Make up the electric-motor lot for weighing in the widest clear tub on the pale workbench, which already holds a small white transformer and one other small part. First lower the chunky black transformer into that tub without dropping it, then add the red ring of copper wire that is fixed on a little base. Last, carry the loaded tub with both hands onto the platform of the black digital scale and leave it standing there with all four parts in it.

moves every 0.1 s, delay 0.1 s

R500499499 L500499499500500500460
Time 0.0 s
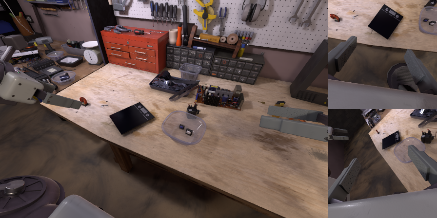C543 R557554305426532559567535565104e635575228 L429561329522578559586513451104e385502230

L504501505502501499500e499498506
L510504516505503498500e497498516
R499500499 L518509530508505496500e484511535
L525512542510508494500e473527553
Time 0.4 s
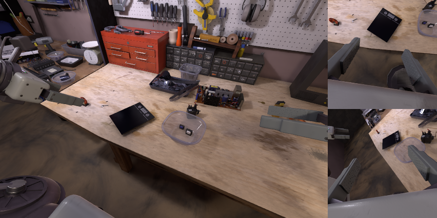C542 R557554305426532559567535565104e635575228 L433562335526574562585513449082e382503237

L530513549512509493500e471536563
L531514551514509493500e476539564
L533514550514509494500
L535515547513510494500
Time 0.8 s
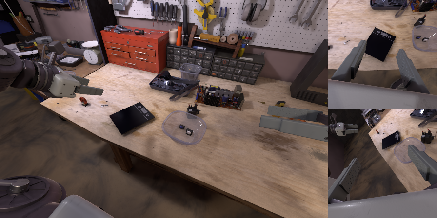C543 R557555305426532559567535565104e635575228 L445568354541560569579515441064e373517260

L539516543510510496500
L542518540508511498500
L544519534505511500500
L543520527502510502500
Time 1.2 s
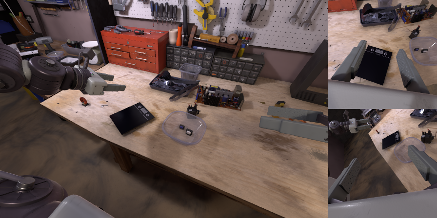C543 R557555305426532559567535565104e635575227 L461575371553551568570519431064e373537285

L543520521499510504500e532589570
L547522517497510506500e549580571
L554523513495512508500e560553568
L557525508492512511500e563523562
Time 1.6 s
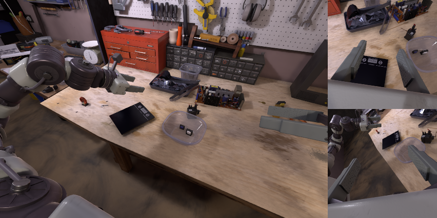C543 R557554305426532559567535565104e635574227 L479584379558557558558521421064e389566312

L557525504490512513500e561499554
L556524502490512513500e558484546
L554525501490512513500e558480539
L552525502490512513500e560475534
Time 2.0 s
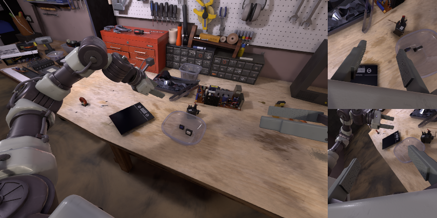C543 R557554304426532559567535565104e635574227 L501595381555574539540517410064e411563330

L552525502490512513500e565471530
L551525503490512513500e569469525
L552525503490512513500e575467519
L551525503490511513500e583466511
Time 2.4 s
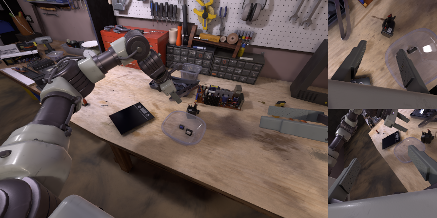C543 R557554304426532559567535565104e635574227 L519604382547586521524510403064e430554339

L546522503491510512500e587471503
L537518503493508509500e580479496
L526511502495506506500e563487492
L512506500
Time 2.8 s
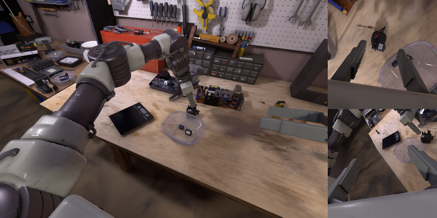C543 R557555304426532559567535565104e634575227 L537613383535594503509500400064e467542340

hold
L498499499
hold
hold
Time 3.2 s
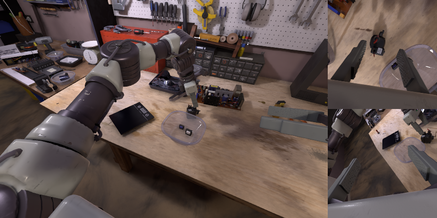C543 R557554304426532559567535565104e635574227 L539613384534594503508500400064e471541339

L498502501500503500500
L497504505500507500500
L498515506500506500500
L502530503500504500500
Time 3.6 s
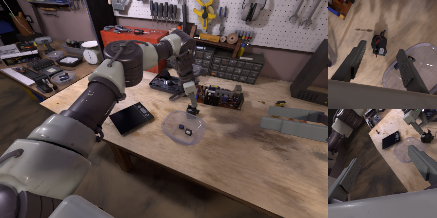C543 R557554304426532559567535565104e634574227 L538615386534594500502500400064e474542339

L503540499
L504539498
L503530499
L503522498
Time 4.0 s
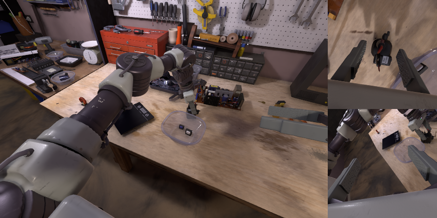C543 R557554304426532559567535565104e634574227 L540630386534594500501499400064e478551338

L502512498
hold
L499500498
L498499498501500500460
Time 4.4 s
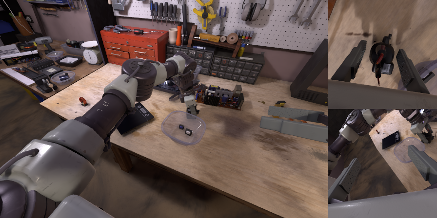C543 R557554304426532559567535565104e634574227 L541634386534594500501500400064e480553338

L497500498501500500460
L497499498500500500460
L498499498500500500460
L499499498500500500460
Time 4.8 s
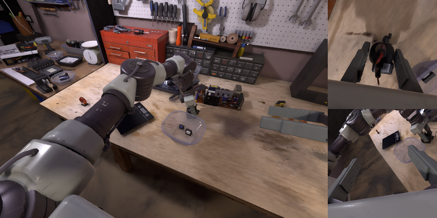C543 R557554304426532559567535565104e634574227 L541634386534594500501500400047e480553338

L499499498500500499490
L498499498500500499490
L498499498500500500490
hold
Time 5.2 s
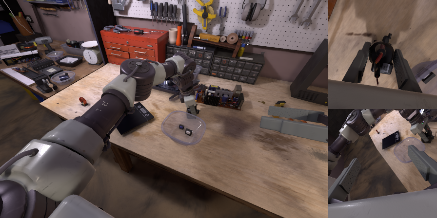C543 R557554304426532559567535565104e634574227 L541634386534594500501500400046e479553338

hold
hold
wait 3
L497498497
L496498496
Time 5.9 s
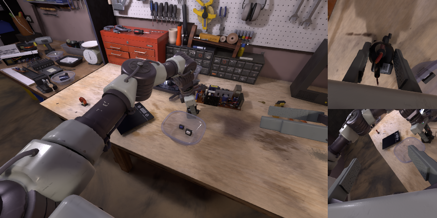C543 R557554304426532559567535565104e634574227 L541634386534594500501500400046e479553338

L495498496
L496498497
hold
hold
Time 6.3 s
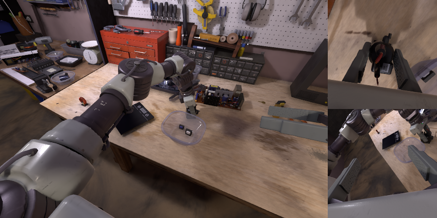C543 R557554304426532559567535565104e634574227 L541634386534594500501500400046e478553338

L499496498
L498487498500497500500
L498474498500495500500
L498460499500493499500
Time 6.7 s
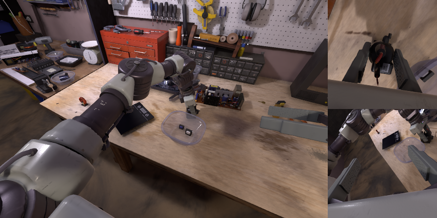C543 R557554304426532559567535565104e634574226 L541631385534594501503500400046e476550339

L496452497500491499500
L493450493500487500500
L489455486500484500500
L484469478500482500500e465482503
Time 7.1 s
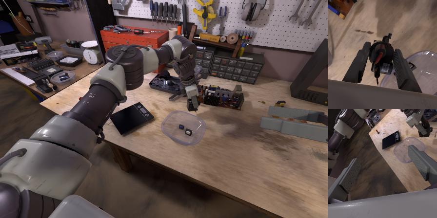C543 R557554304426532559567535565104e634574227 L539614384533594506517500402046e468541340

L478483472500481500500e460485502
L475493467499481499500e461485500
L474497465499481499500e466490499
L474499464499481500500e473490498
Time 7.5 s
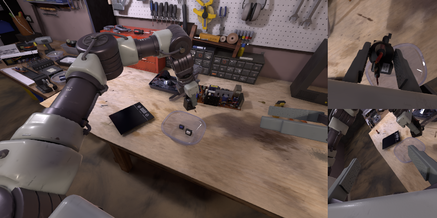C543 R557554304426532559567535565104e634574227 L532607374531594515542501409046e452535340

L474500464499480500500e479490497
L475499465499480500500e483488496
L475499466499481500500e488486495
L479499472500485500500e493485495
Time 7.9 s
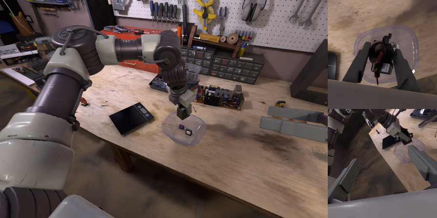C543 R557554304426532559567535566104e635574227 L522608360526594523565500424046e444530338

L484499479500489500500e498487496
L491499488499494500500e501491497
Le502497499
hold
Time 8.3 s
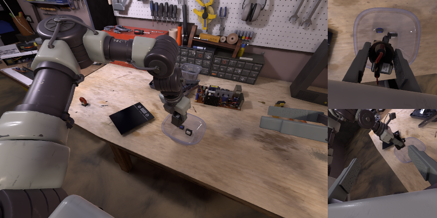C543 R557554304426532559567535565104e635574227 L517608354523594526574500433046e442526337

L500498499500500500500
hold
hold
L499508500
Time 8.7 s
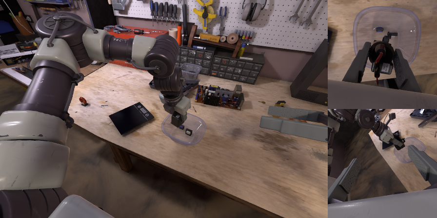C543 R557554304426532559567535565104e634574227 L517608353523594525574500433046e443526337

L499518501500501500500
L499529501
L499532501
L499534499
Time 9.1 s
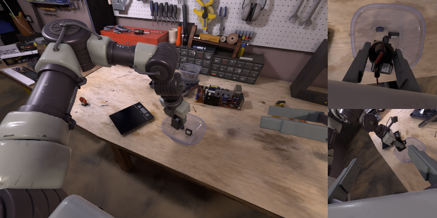C543 R557554304426532559567535565104e635574227 L517616354523594525574500432046e444533339

L499533498
L499528498
L499522499
L499516499
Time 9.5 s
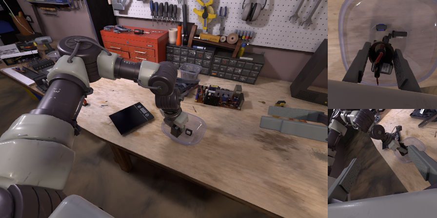C543 R557554304426532559567535565104e635574227 L517629354523594525574500433046e445541341

L499510499
L498505499
hold
L498499499
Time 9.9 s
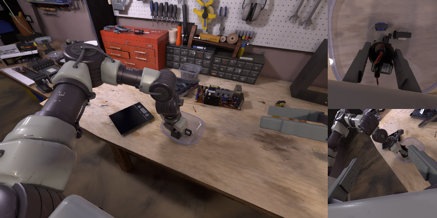C543 R557554304426532559567535565104e634574227 L517633354523594525574500433046e445543341

hold
hold
L499500499500500500510
hold
hold
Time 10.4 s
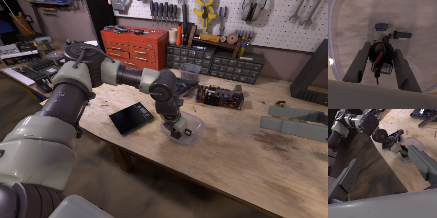C543 R557554304426532559567535565104e634574227 L517633354523594525574500433051e445543341

L499499499
R499502501499501500460 L499493499
R500507504496504501460 L499484499
R501514508493508502460 L499471499
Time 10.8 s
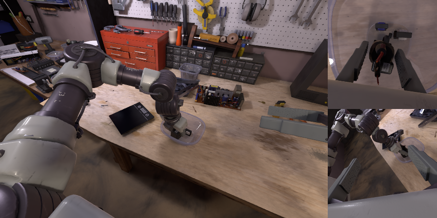C543 R557555305426532559567536564102e634574227 L517632354523594525574500433057e444542341

R502520512489511503460 L499461499e499474496
R502524515487513504460 L497452501501499500500e498466493
R502525516486513504460 L492448503502497500500
R502527515486514503463e499496509 L481456508503493500500e487469489
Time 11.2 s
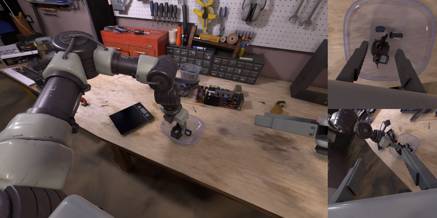C543 R558563310434538564574548547068e633576230 L516616355523594526574500433057e442530338

R501525514487514503500e500492508 L468473515505487500500e482476490
R500526511486514503500e500493509 L457489519507483500500e479486491
R499526509486514504500e499493512 L454497520508482500500e480490492
R498526507486514504500e499490512 L454499521509482500500e482492492
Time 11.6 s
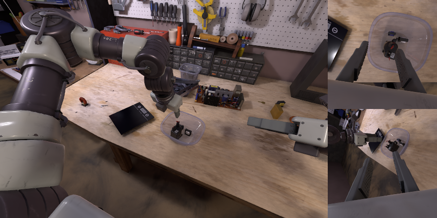C543 R559574316444548567578558523036e633573234 L504606361517591537585505448057e434522334

R497526505486514504500e499487512 L454499521509482500500e483495493
R496526502486514504500e499486513 L453499520509482501500
R494525499486514503500e498486517 L454499519508482501500
R493526497486514503500e496486519 L453499519508481500500e487497494
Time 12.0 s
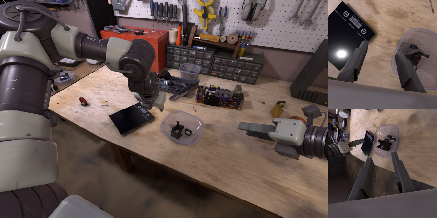C543 R558585318454558567576565496036e633567239 L486606369507586550595510471057e426521332

R492526496486514504500e495485521 L453499519508481500500e488496494
R491526494486514504500e494485521 L453498519507481500500e488500495
R491526493487514503500e493484522 L453498519507481500500e487505497
R493522494488512503500e491486521 L452498518506481500500
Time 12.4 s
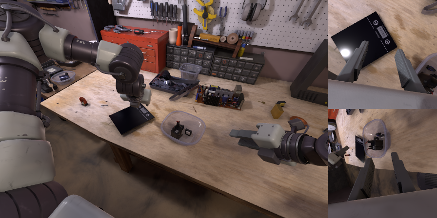C543 R555595316463568563569565470036e631561247 L468606377493581558599511497057e420521329

R494517495490509503500e494489515 L451499517506481500500
R496511496494506502500 L451499518505481500500
L450499518504480500500
R500500498499501500500 L451499516504480499500
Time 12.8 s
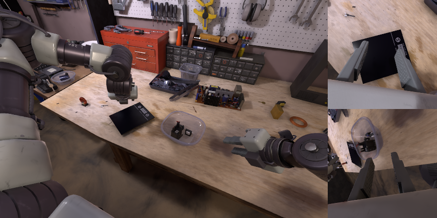C543 R553602315468574559563563455036e629558251 L451606383479577560597510521057e416523327

L451499516503480499500
L451499516503480498500e491506497
L451499516502481498500e494505498
L451499515502481498500
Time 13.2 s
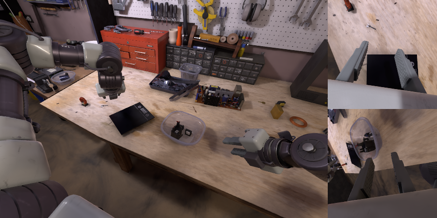C543 R553602315468575558563563454036e629558251 L429607391463575554587506550057e409527325

L451499515501480498500
L452500515501480498500
L453500515501480498500
L452500515501481498500
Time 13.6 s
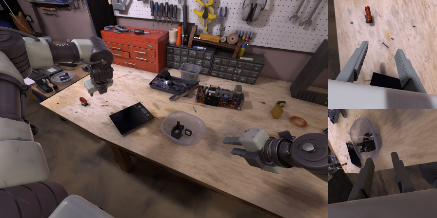C543 R553602315468575558563563454036e629558251 L409607398452576544570503571057e408530326

L451501515501481498500
L452508516501484498500
L456518516501489499500e510525511
L463524514501495500500e506530510
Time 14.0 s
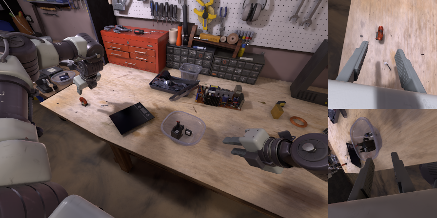C543 R553602315468575558563563454036e629558251 L390610404446578531551501586057e411536329

L472524510e503528507
L484516506e502519504
L494506502e502511503
L500500499501500500500
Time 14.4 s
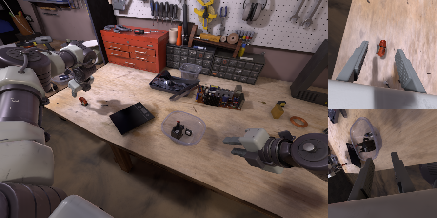C543 R553602315468575558563563454036e630558251 L380618408445578530548500587057e411543330

hold
hold
hold
hold
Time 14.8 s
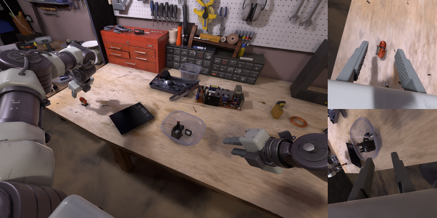C543 R553602315468575558563563454036e629558251 L380618408445578530548500588057e411544330

R500499498 L502498499
R500499497 L504498499
hold
L502499498
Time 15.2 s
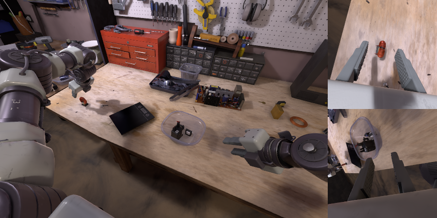C543 R553602315468575558563563454036e629558251 L380618409445578530548500588057e411544330

hold
hold
hold
L499507500500499500500
L496516502500498500500
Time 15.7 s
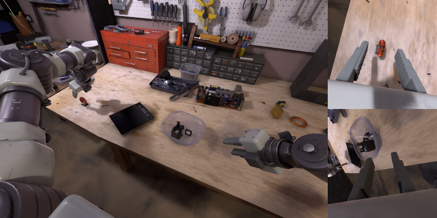C543 R553602315468575558563563454036e629558251 L380619409445578530548500588057e412544330

L494524504500497500500
R500500499 L492524505
L492521504
L492514501
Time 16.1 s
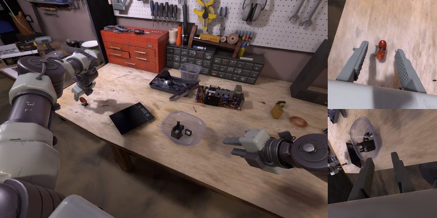C543 R553602315468575558563563454036e629558251 L378628411444578528545500589057e417552333

L496506499
hold
L501498498
L501498498500500501460
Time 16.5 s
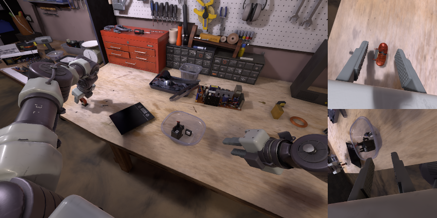C543 R553602314468575558563563454036e629558251 L376631412444578529546500589057e418554334

L501499498500500501460
L501499498500499500460
L500498498500499500460
R500499498 L500498498500500500460
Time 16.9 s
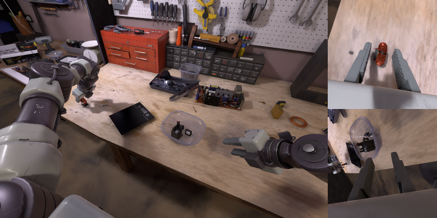C543 R553602315468575558563563454036e629558251 L376631412444578528545500589035e419554334

hold
hold
L501498497
hold
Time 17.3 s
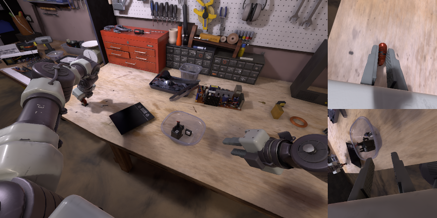C543 R553602314468575558563563454036e629558251 L376631412444578528545500589017e419554334

hold
hold
hold
hold
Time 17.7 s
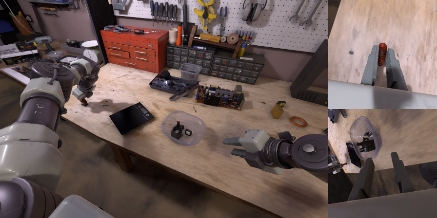C543 R553602314468575558563563454036e629558251 L376631412444578528545500589016e419554334

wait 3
L501486497500501500500
L503473497500503500500
L512461493500507500500
L523458488500510500500
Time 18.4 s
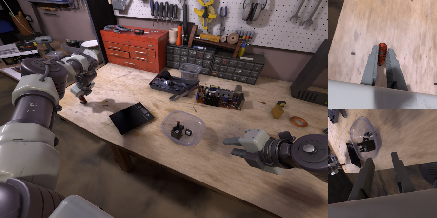C543 R553602314468575558563563454036e629558251 L378623411445578531549501587016e414547331

L536460483500511500500
L545465480500512500500
L552469480500513500500
L554473480500514500500
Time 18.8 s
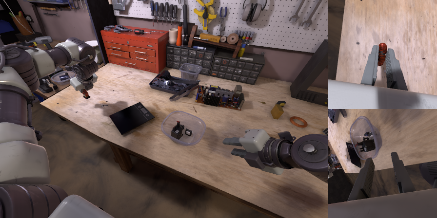C543 R553602315468575558563563454036e630558251 L393609405451577540563500578016e404538325

L557478481500515500500e499483495
L558483482500516500500e505479498
L561489483500517500500e511480502
L563493484500517500500e516480505
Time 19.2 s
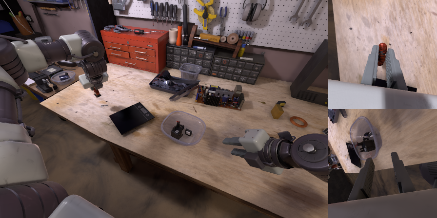C543 R553602315468575558563563454036e629558251 L416602398460577550578500562016e404531323

L563497485500517500500e518484507
L563498486500518500500e521487509
L564500485500518500500e522491510
L564499485500518499500e525492511
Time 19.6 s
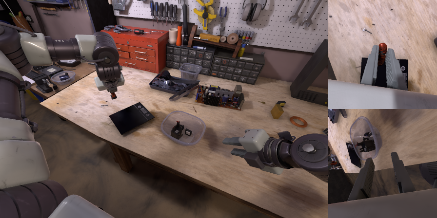C543 R553602315468575558563563454036e629558251 L440601393473576559591500542016e411526326

L564499485501517499500e527493512
L564499485501518500500e529493512
L564499484501518500500e532495512
L563498485501518500500e532494510
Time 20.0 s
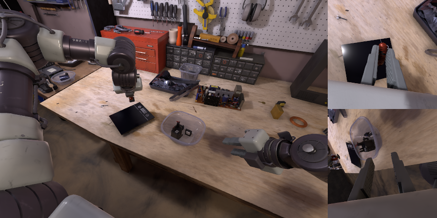C543 R553602315468575558563563454036e629558252 L462601389486575564597500522016e419523329

L562498484500517500500
L562498484500518500500
L562498481501518500500
L561499477501518500500
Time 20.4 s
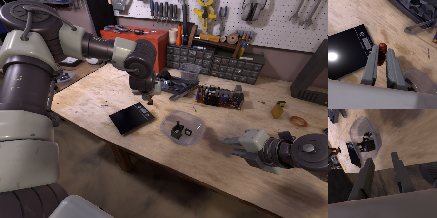C543 R553602315468575558563563454036e629557252 L489601382503575566600500495016e434521333

L557499471500518500500e533495504
L554498465499518500500e531493502
L548498458499517500500e529493501
L542499453498517500500e529494499
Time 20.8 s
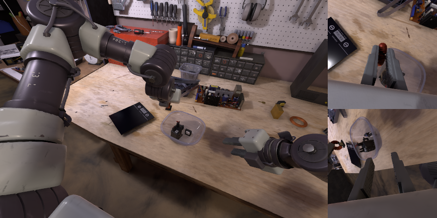C543 R553602314468575558563563454036e629558251 L511601369518575563596501472016e447518334

L538500449498516501500
L535499450498515501500
L528499457498512500500
L520499469498509500500
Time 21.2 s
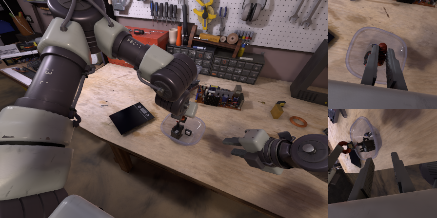C543 R552602315468575558563563454036e629558252 L525601351530577557588501453016e459514333

L510499483499505500500
L503499493
hold
hold
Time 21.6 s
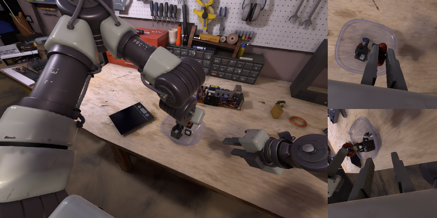C543 R553602315468575558563563454036e629558252 L528601347532577554586500449016e462514333

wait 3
L498500500
L497500501
hold
hold
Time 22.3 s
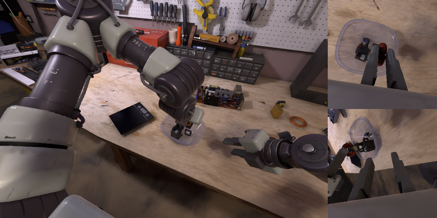C543 R553602315468575558563563454036e629558252 L527601347532578555586500449016e461514333

hold
L499509498
L497521497
L497533497e508524510
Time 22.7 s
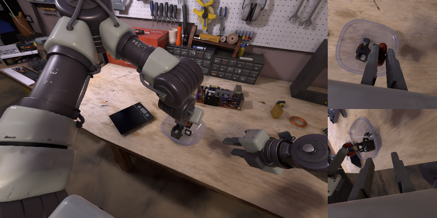C543 R553602315468575558563563454036e629558252 L527603347532577555586500449016e462517334

L498537499e509528510
L499539499
L499538498
L498534498
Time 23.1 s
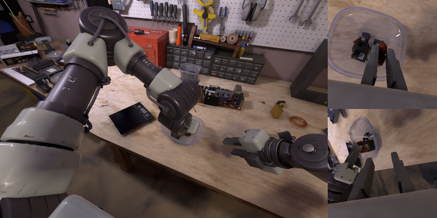C543 R553602315468575558563563454036e629558252 L527616347532578554586500449016e465525337

L498529498
L498521499
L499513499
L500506499
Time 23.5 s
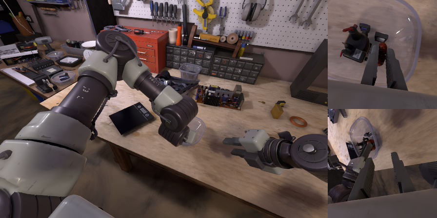C543 R552602314468575558563563454036e629557252 L527629347532577555586500449016e467538340

hold
L499501498
hold
hold
L499499499500500500500
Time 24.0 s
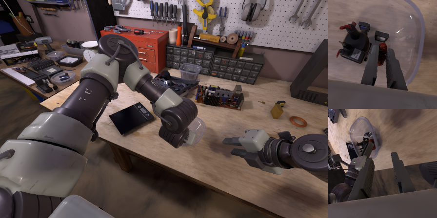C543 R553602315468575558563563454036e629558252 L527630347532577555586501449016e467538340

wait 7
L499499499500500500510
hold
hold
hold
hold
hold
hold
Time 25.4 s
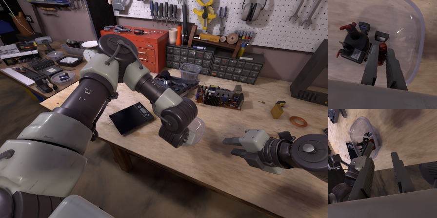C543 R553602315468575558563563454036e629557252 L527630347532577555586501449019e467538340

hold
L499497498
L499490498
L499480498499500500500
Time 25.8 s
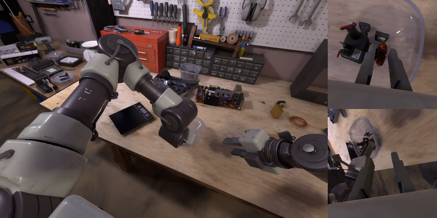C543 R553602315468575558563563454036e629558252 L527629347532577555586501449026e467537339

L500468499
L498459501499501499510
L494457509497501498500
L487463519494502496500
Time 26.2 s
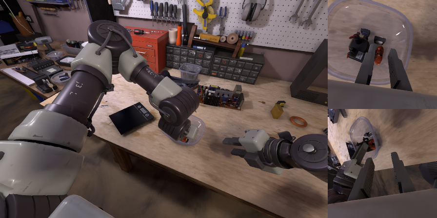C543 R552602315468575558563563454036e629558252 L527619347532578554586500449027e464529338

L479479530491503493500
R496500502 L472494537488504491500e409526495
R493504506e497500506 L464502535486504489500e412532487
R489510511e494499511 L460503529486504488500e421530480
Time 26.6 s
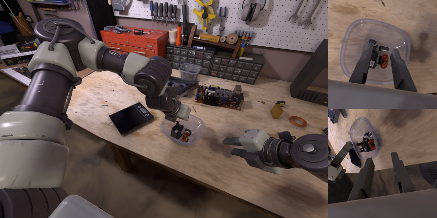C543 R552602315468575558563563454036e628557253 L518609360542581541583485446036e427532335

R484516517501500500500e491500517 L456504522486504488500
R479520523501501501500e485509524 L460506516487504490500
R478522526501501501500e481517526 L477513507492503493500
R479522525e481522524 L494518501496502497500
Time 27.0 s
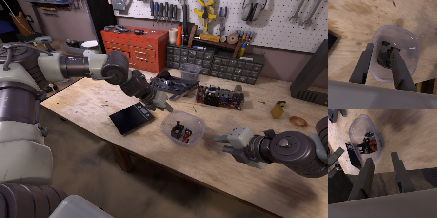C543 R546608323468574559562563454036e624560261 L503611368555580524576463447036e407542327

R484517520e485519518 L503514498
R489512513501501501500e488514512
R494506505
hold
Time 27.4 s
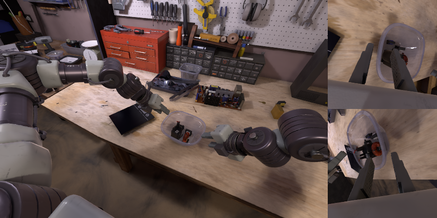C543 R539615330468574559561564454036e618565266 L503616368557579522575461447036e407543327

hold
R500499499
hold
hold
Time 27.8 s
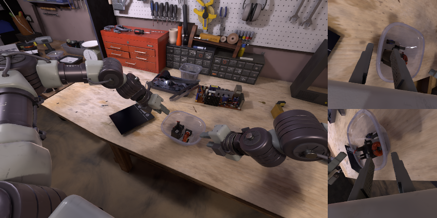C543 R539615331468573560561564454036e618565267 L503616368557579522575461447036e407543328

L501499498
R501498498 L502499497
hold
hold
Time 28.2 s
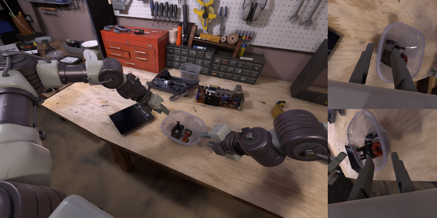C543 R539615331468573560561564454036e619565266 L503616368557579522575461447036e407543328

L501499499
hold
hold
R499504502 L503504500
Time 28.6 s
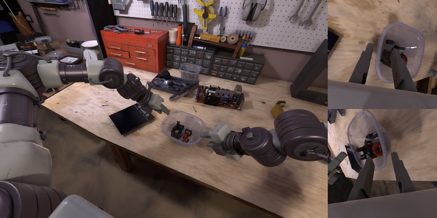C543 R539615331468573560561564454036e618565266 L503616368557579522575461447036e407543328

R496511507 L508511501
R493518512 L513518503
R492520514 L516522505
R492520514 L515522505
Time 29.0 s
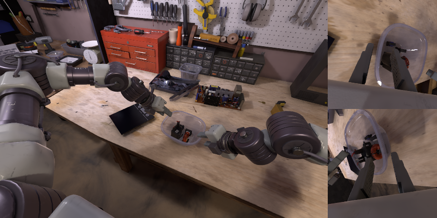C543 R537621335468573560561564454036e616571268 L507622369557579522575461447036e412546331

R493518513 L514520504
R494513508 L510513502
R497506503 L505506500
hold
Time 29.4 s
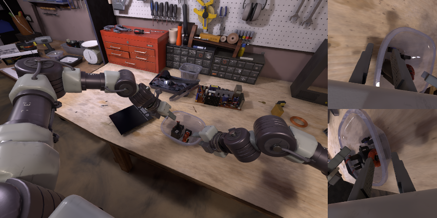C543 R535627339468573560561564454036e613576269 L511629371557579522575461447036e416550333

R500498498500500500471 L500498498501500500471
hold
hold
hold
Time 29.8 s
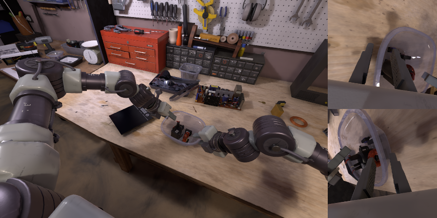C543 R535627339468574560561564454021e613576270 L511628371557579522575461446036e416550333

hold
hold
hold
hold
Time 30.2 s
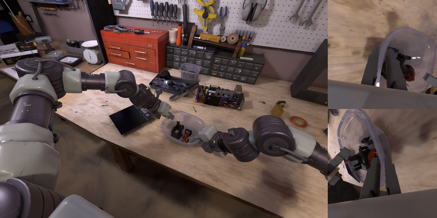C543 R535627339468574559561564453011e613575270 L511629371557579522575461446011e416550333

R500499499501500500504
hold
L501499499500500500497
hold
hold
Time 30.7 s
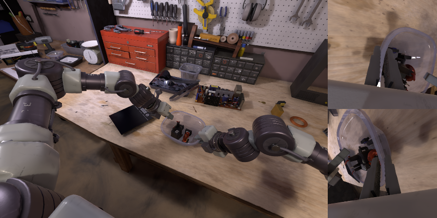C543 R535627339468574559561564453011e613575270 L511629371557579522574461446010e416550333

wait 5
R499490499 L500490499
R497480500 L498481500
R492470501501499500500 L493470501500498500500
R486467503501498500500 L486468502
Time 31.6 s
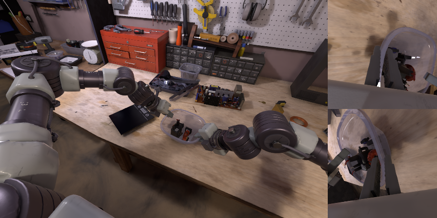C543 R533621340469574559561564453011e611571272 L510623371557579522575461446010e414547331

R475474508501496501500 L473475506499496500500e481486489
R464484514501494501500 L461485510499494500500
R457493517501492501500 L451494512499493500500
R454496519501492501500 L449497513500492500500
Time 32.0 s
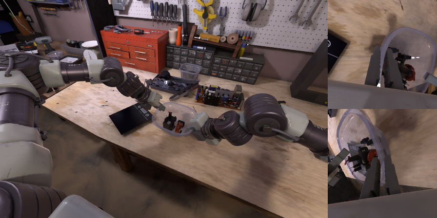C543 R522615345465574557564564457011e602566281 L496616375556579525578461451010e404544326

R454498519501492501500 L448499513500491500500
R454496518502492501500 L448499512500491500500
R454496518502492501500e465498519 L448498511500492500500
R454496518502492501500 L448498512500492500500
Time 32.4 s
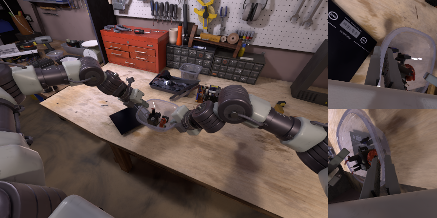C543 R504615353459574553568563464011e589566289 L476617380553579530582461459010e393547316

R453497519501493501500 L448499512500492500500
R453498519501493501500 L447500512500491501500
R453498519501492501500 L447499512500491501500
R454498519502492501500 L448499512500491501500
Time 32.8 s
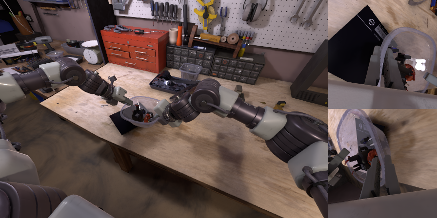C543 R486616361454574548571563470011e573564296 L455617385550579535586461467010e386549308

R457499517502493501500 L453501511500493500500
R461501514502495501500 L458503510500494500500
R470503510 L469506507
R479504506 L478506505
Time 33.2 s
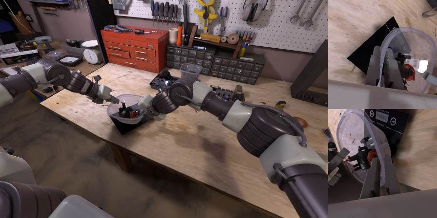C543 R471617367451574546573563475011e557563298 L439619389548579539588460473010e383551303

R490503502 L489504502
L497501500
R500498498501499501500
hold
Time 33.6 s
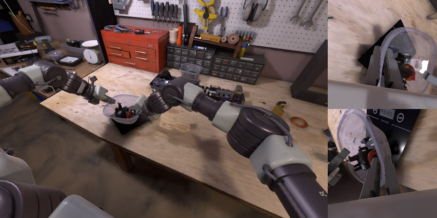C543 R469619368451574546573564476011e554564298 L436620390548579539588460473010e382551303

R500497498
hold
R500499498 L500500499
R500502497 L501503498
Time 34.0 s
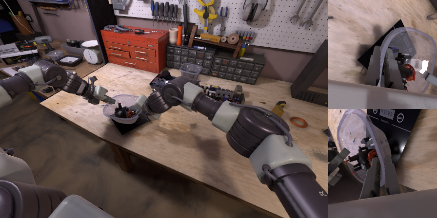C543 R469619368451574546573564476011e554564298 L436620390548579539588460473010e382551303

R500504497 L501505498
R500505498 L501506498
R500505498 L501506499
R500505498 L501506498
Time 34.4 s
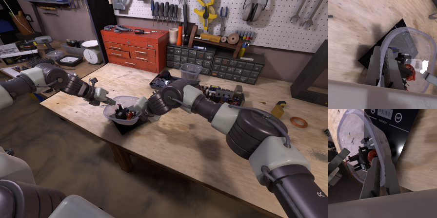C543 R468622368451574546573564476011e554566298 L436623390547579539588461473010e382552304

R500503498 L501504499
hold
L501500498
hold
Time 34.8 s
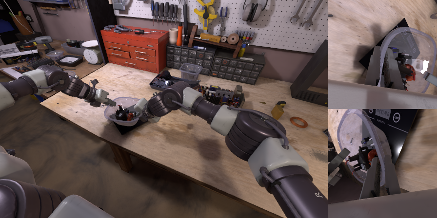C543 R468623369451574546573564476011e553566298 L436624391547579539588461473010e383552304

hold
R501498498500500500500
hold
hold
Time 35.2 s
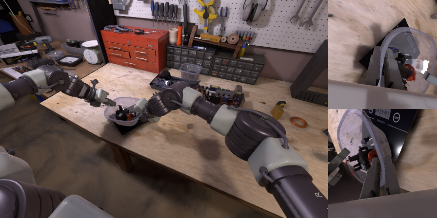C543 R468623368451574546573563475011e553566298 L436625391547579539588461473010e383552304

hold
R501499498501500500525 L501499498500499500526
hold
hold
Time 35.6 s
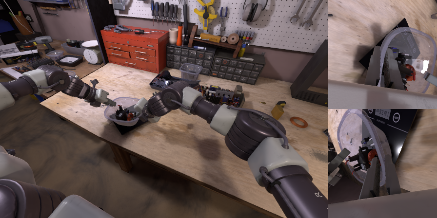C543 R468623368451574546573563476018e553566298 L436625391547579539588460473014e383552304

L500499498
hold
hold
R502497497500500501500 L499496497
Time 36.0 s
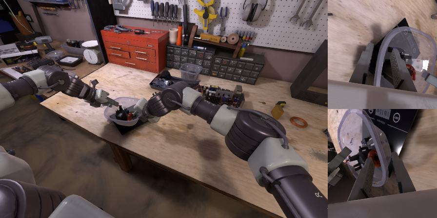C543 R468623369451574546573564476036e553566298 L436625390547579539588460474036e383552304

R506490493501499501500 L496489494
R510483488501499501540 L492481491500500501540
R513476484500500500540 L490474488500500500540
R515473483500500500540 L489471485500500500540
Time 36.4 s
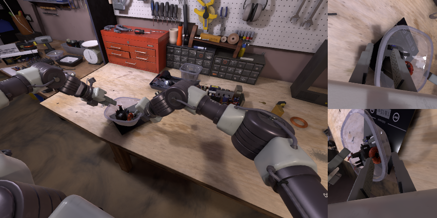C543 R472618365450573546573564477043e559565298 L433619388547579539588461474042e380552301

R515470481500500500540 L491468482500500500540
R515468479500500500540 L493467479500500500540
R515466477500500500540 L496465477500500500540
R515468478500500500535 L498467477500500500535
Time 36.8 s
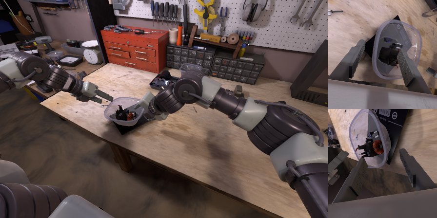C543 R477605358450573547573564477078e568559298 L430607380547579540588461474078e376552294

R512474481 L500472481
R508481486 L500480486
R504490493 L500490492
R501496497
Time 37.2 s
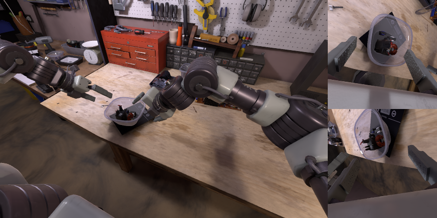C543 R481598353450573547573565477104e571555297 L429598376547579540588461474104e375552292

hold
L501499499
hold
hold
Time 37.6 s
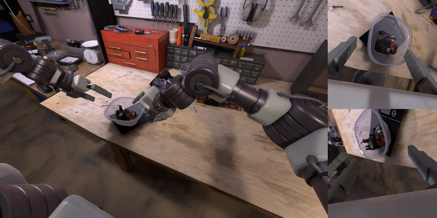C543 R481598353450573546573564477104e572554297 L429599375547579540588461474104e375552291

R501499498
L501498498
R501499498
hold
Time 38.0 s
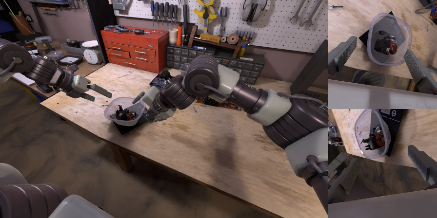C543 R481598353450573546573564477104e572554297 L429598375547579540588461474104e375552291

hold
hold
hold
hold
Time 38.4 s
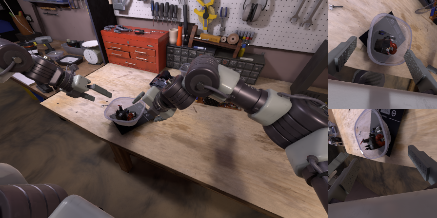C543 R481598353450573546573564477104e572554297 L429598375547579540588461474104e375552291

done
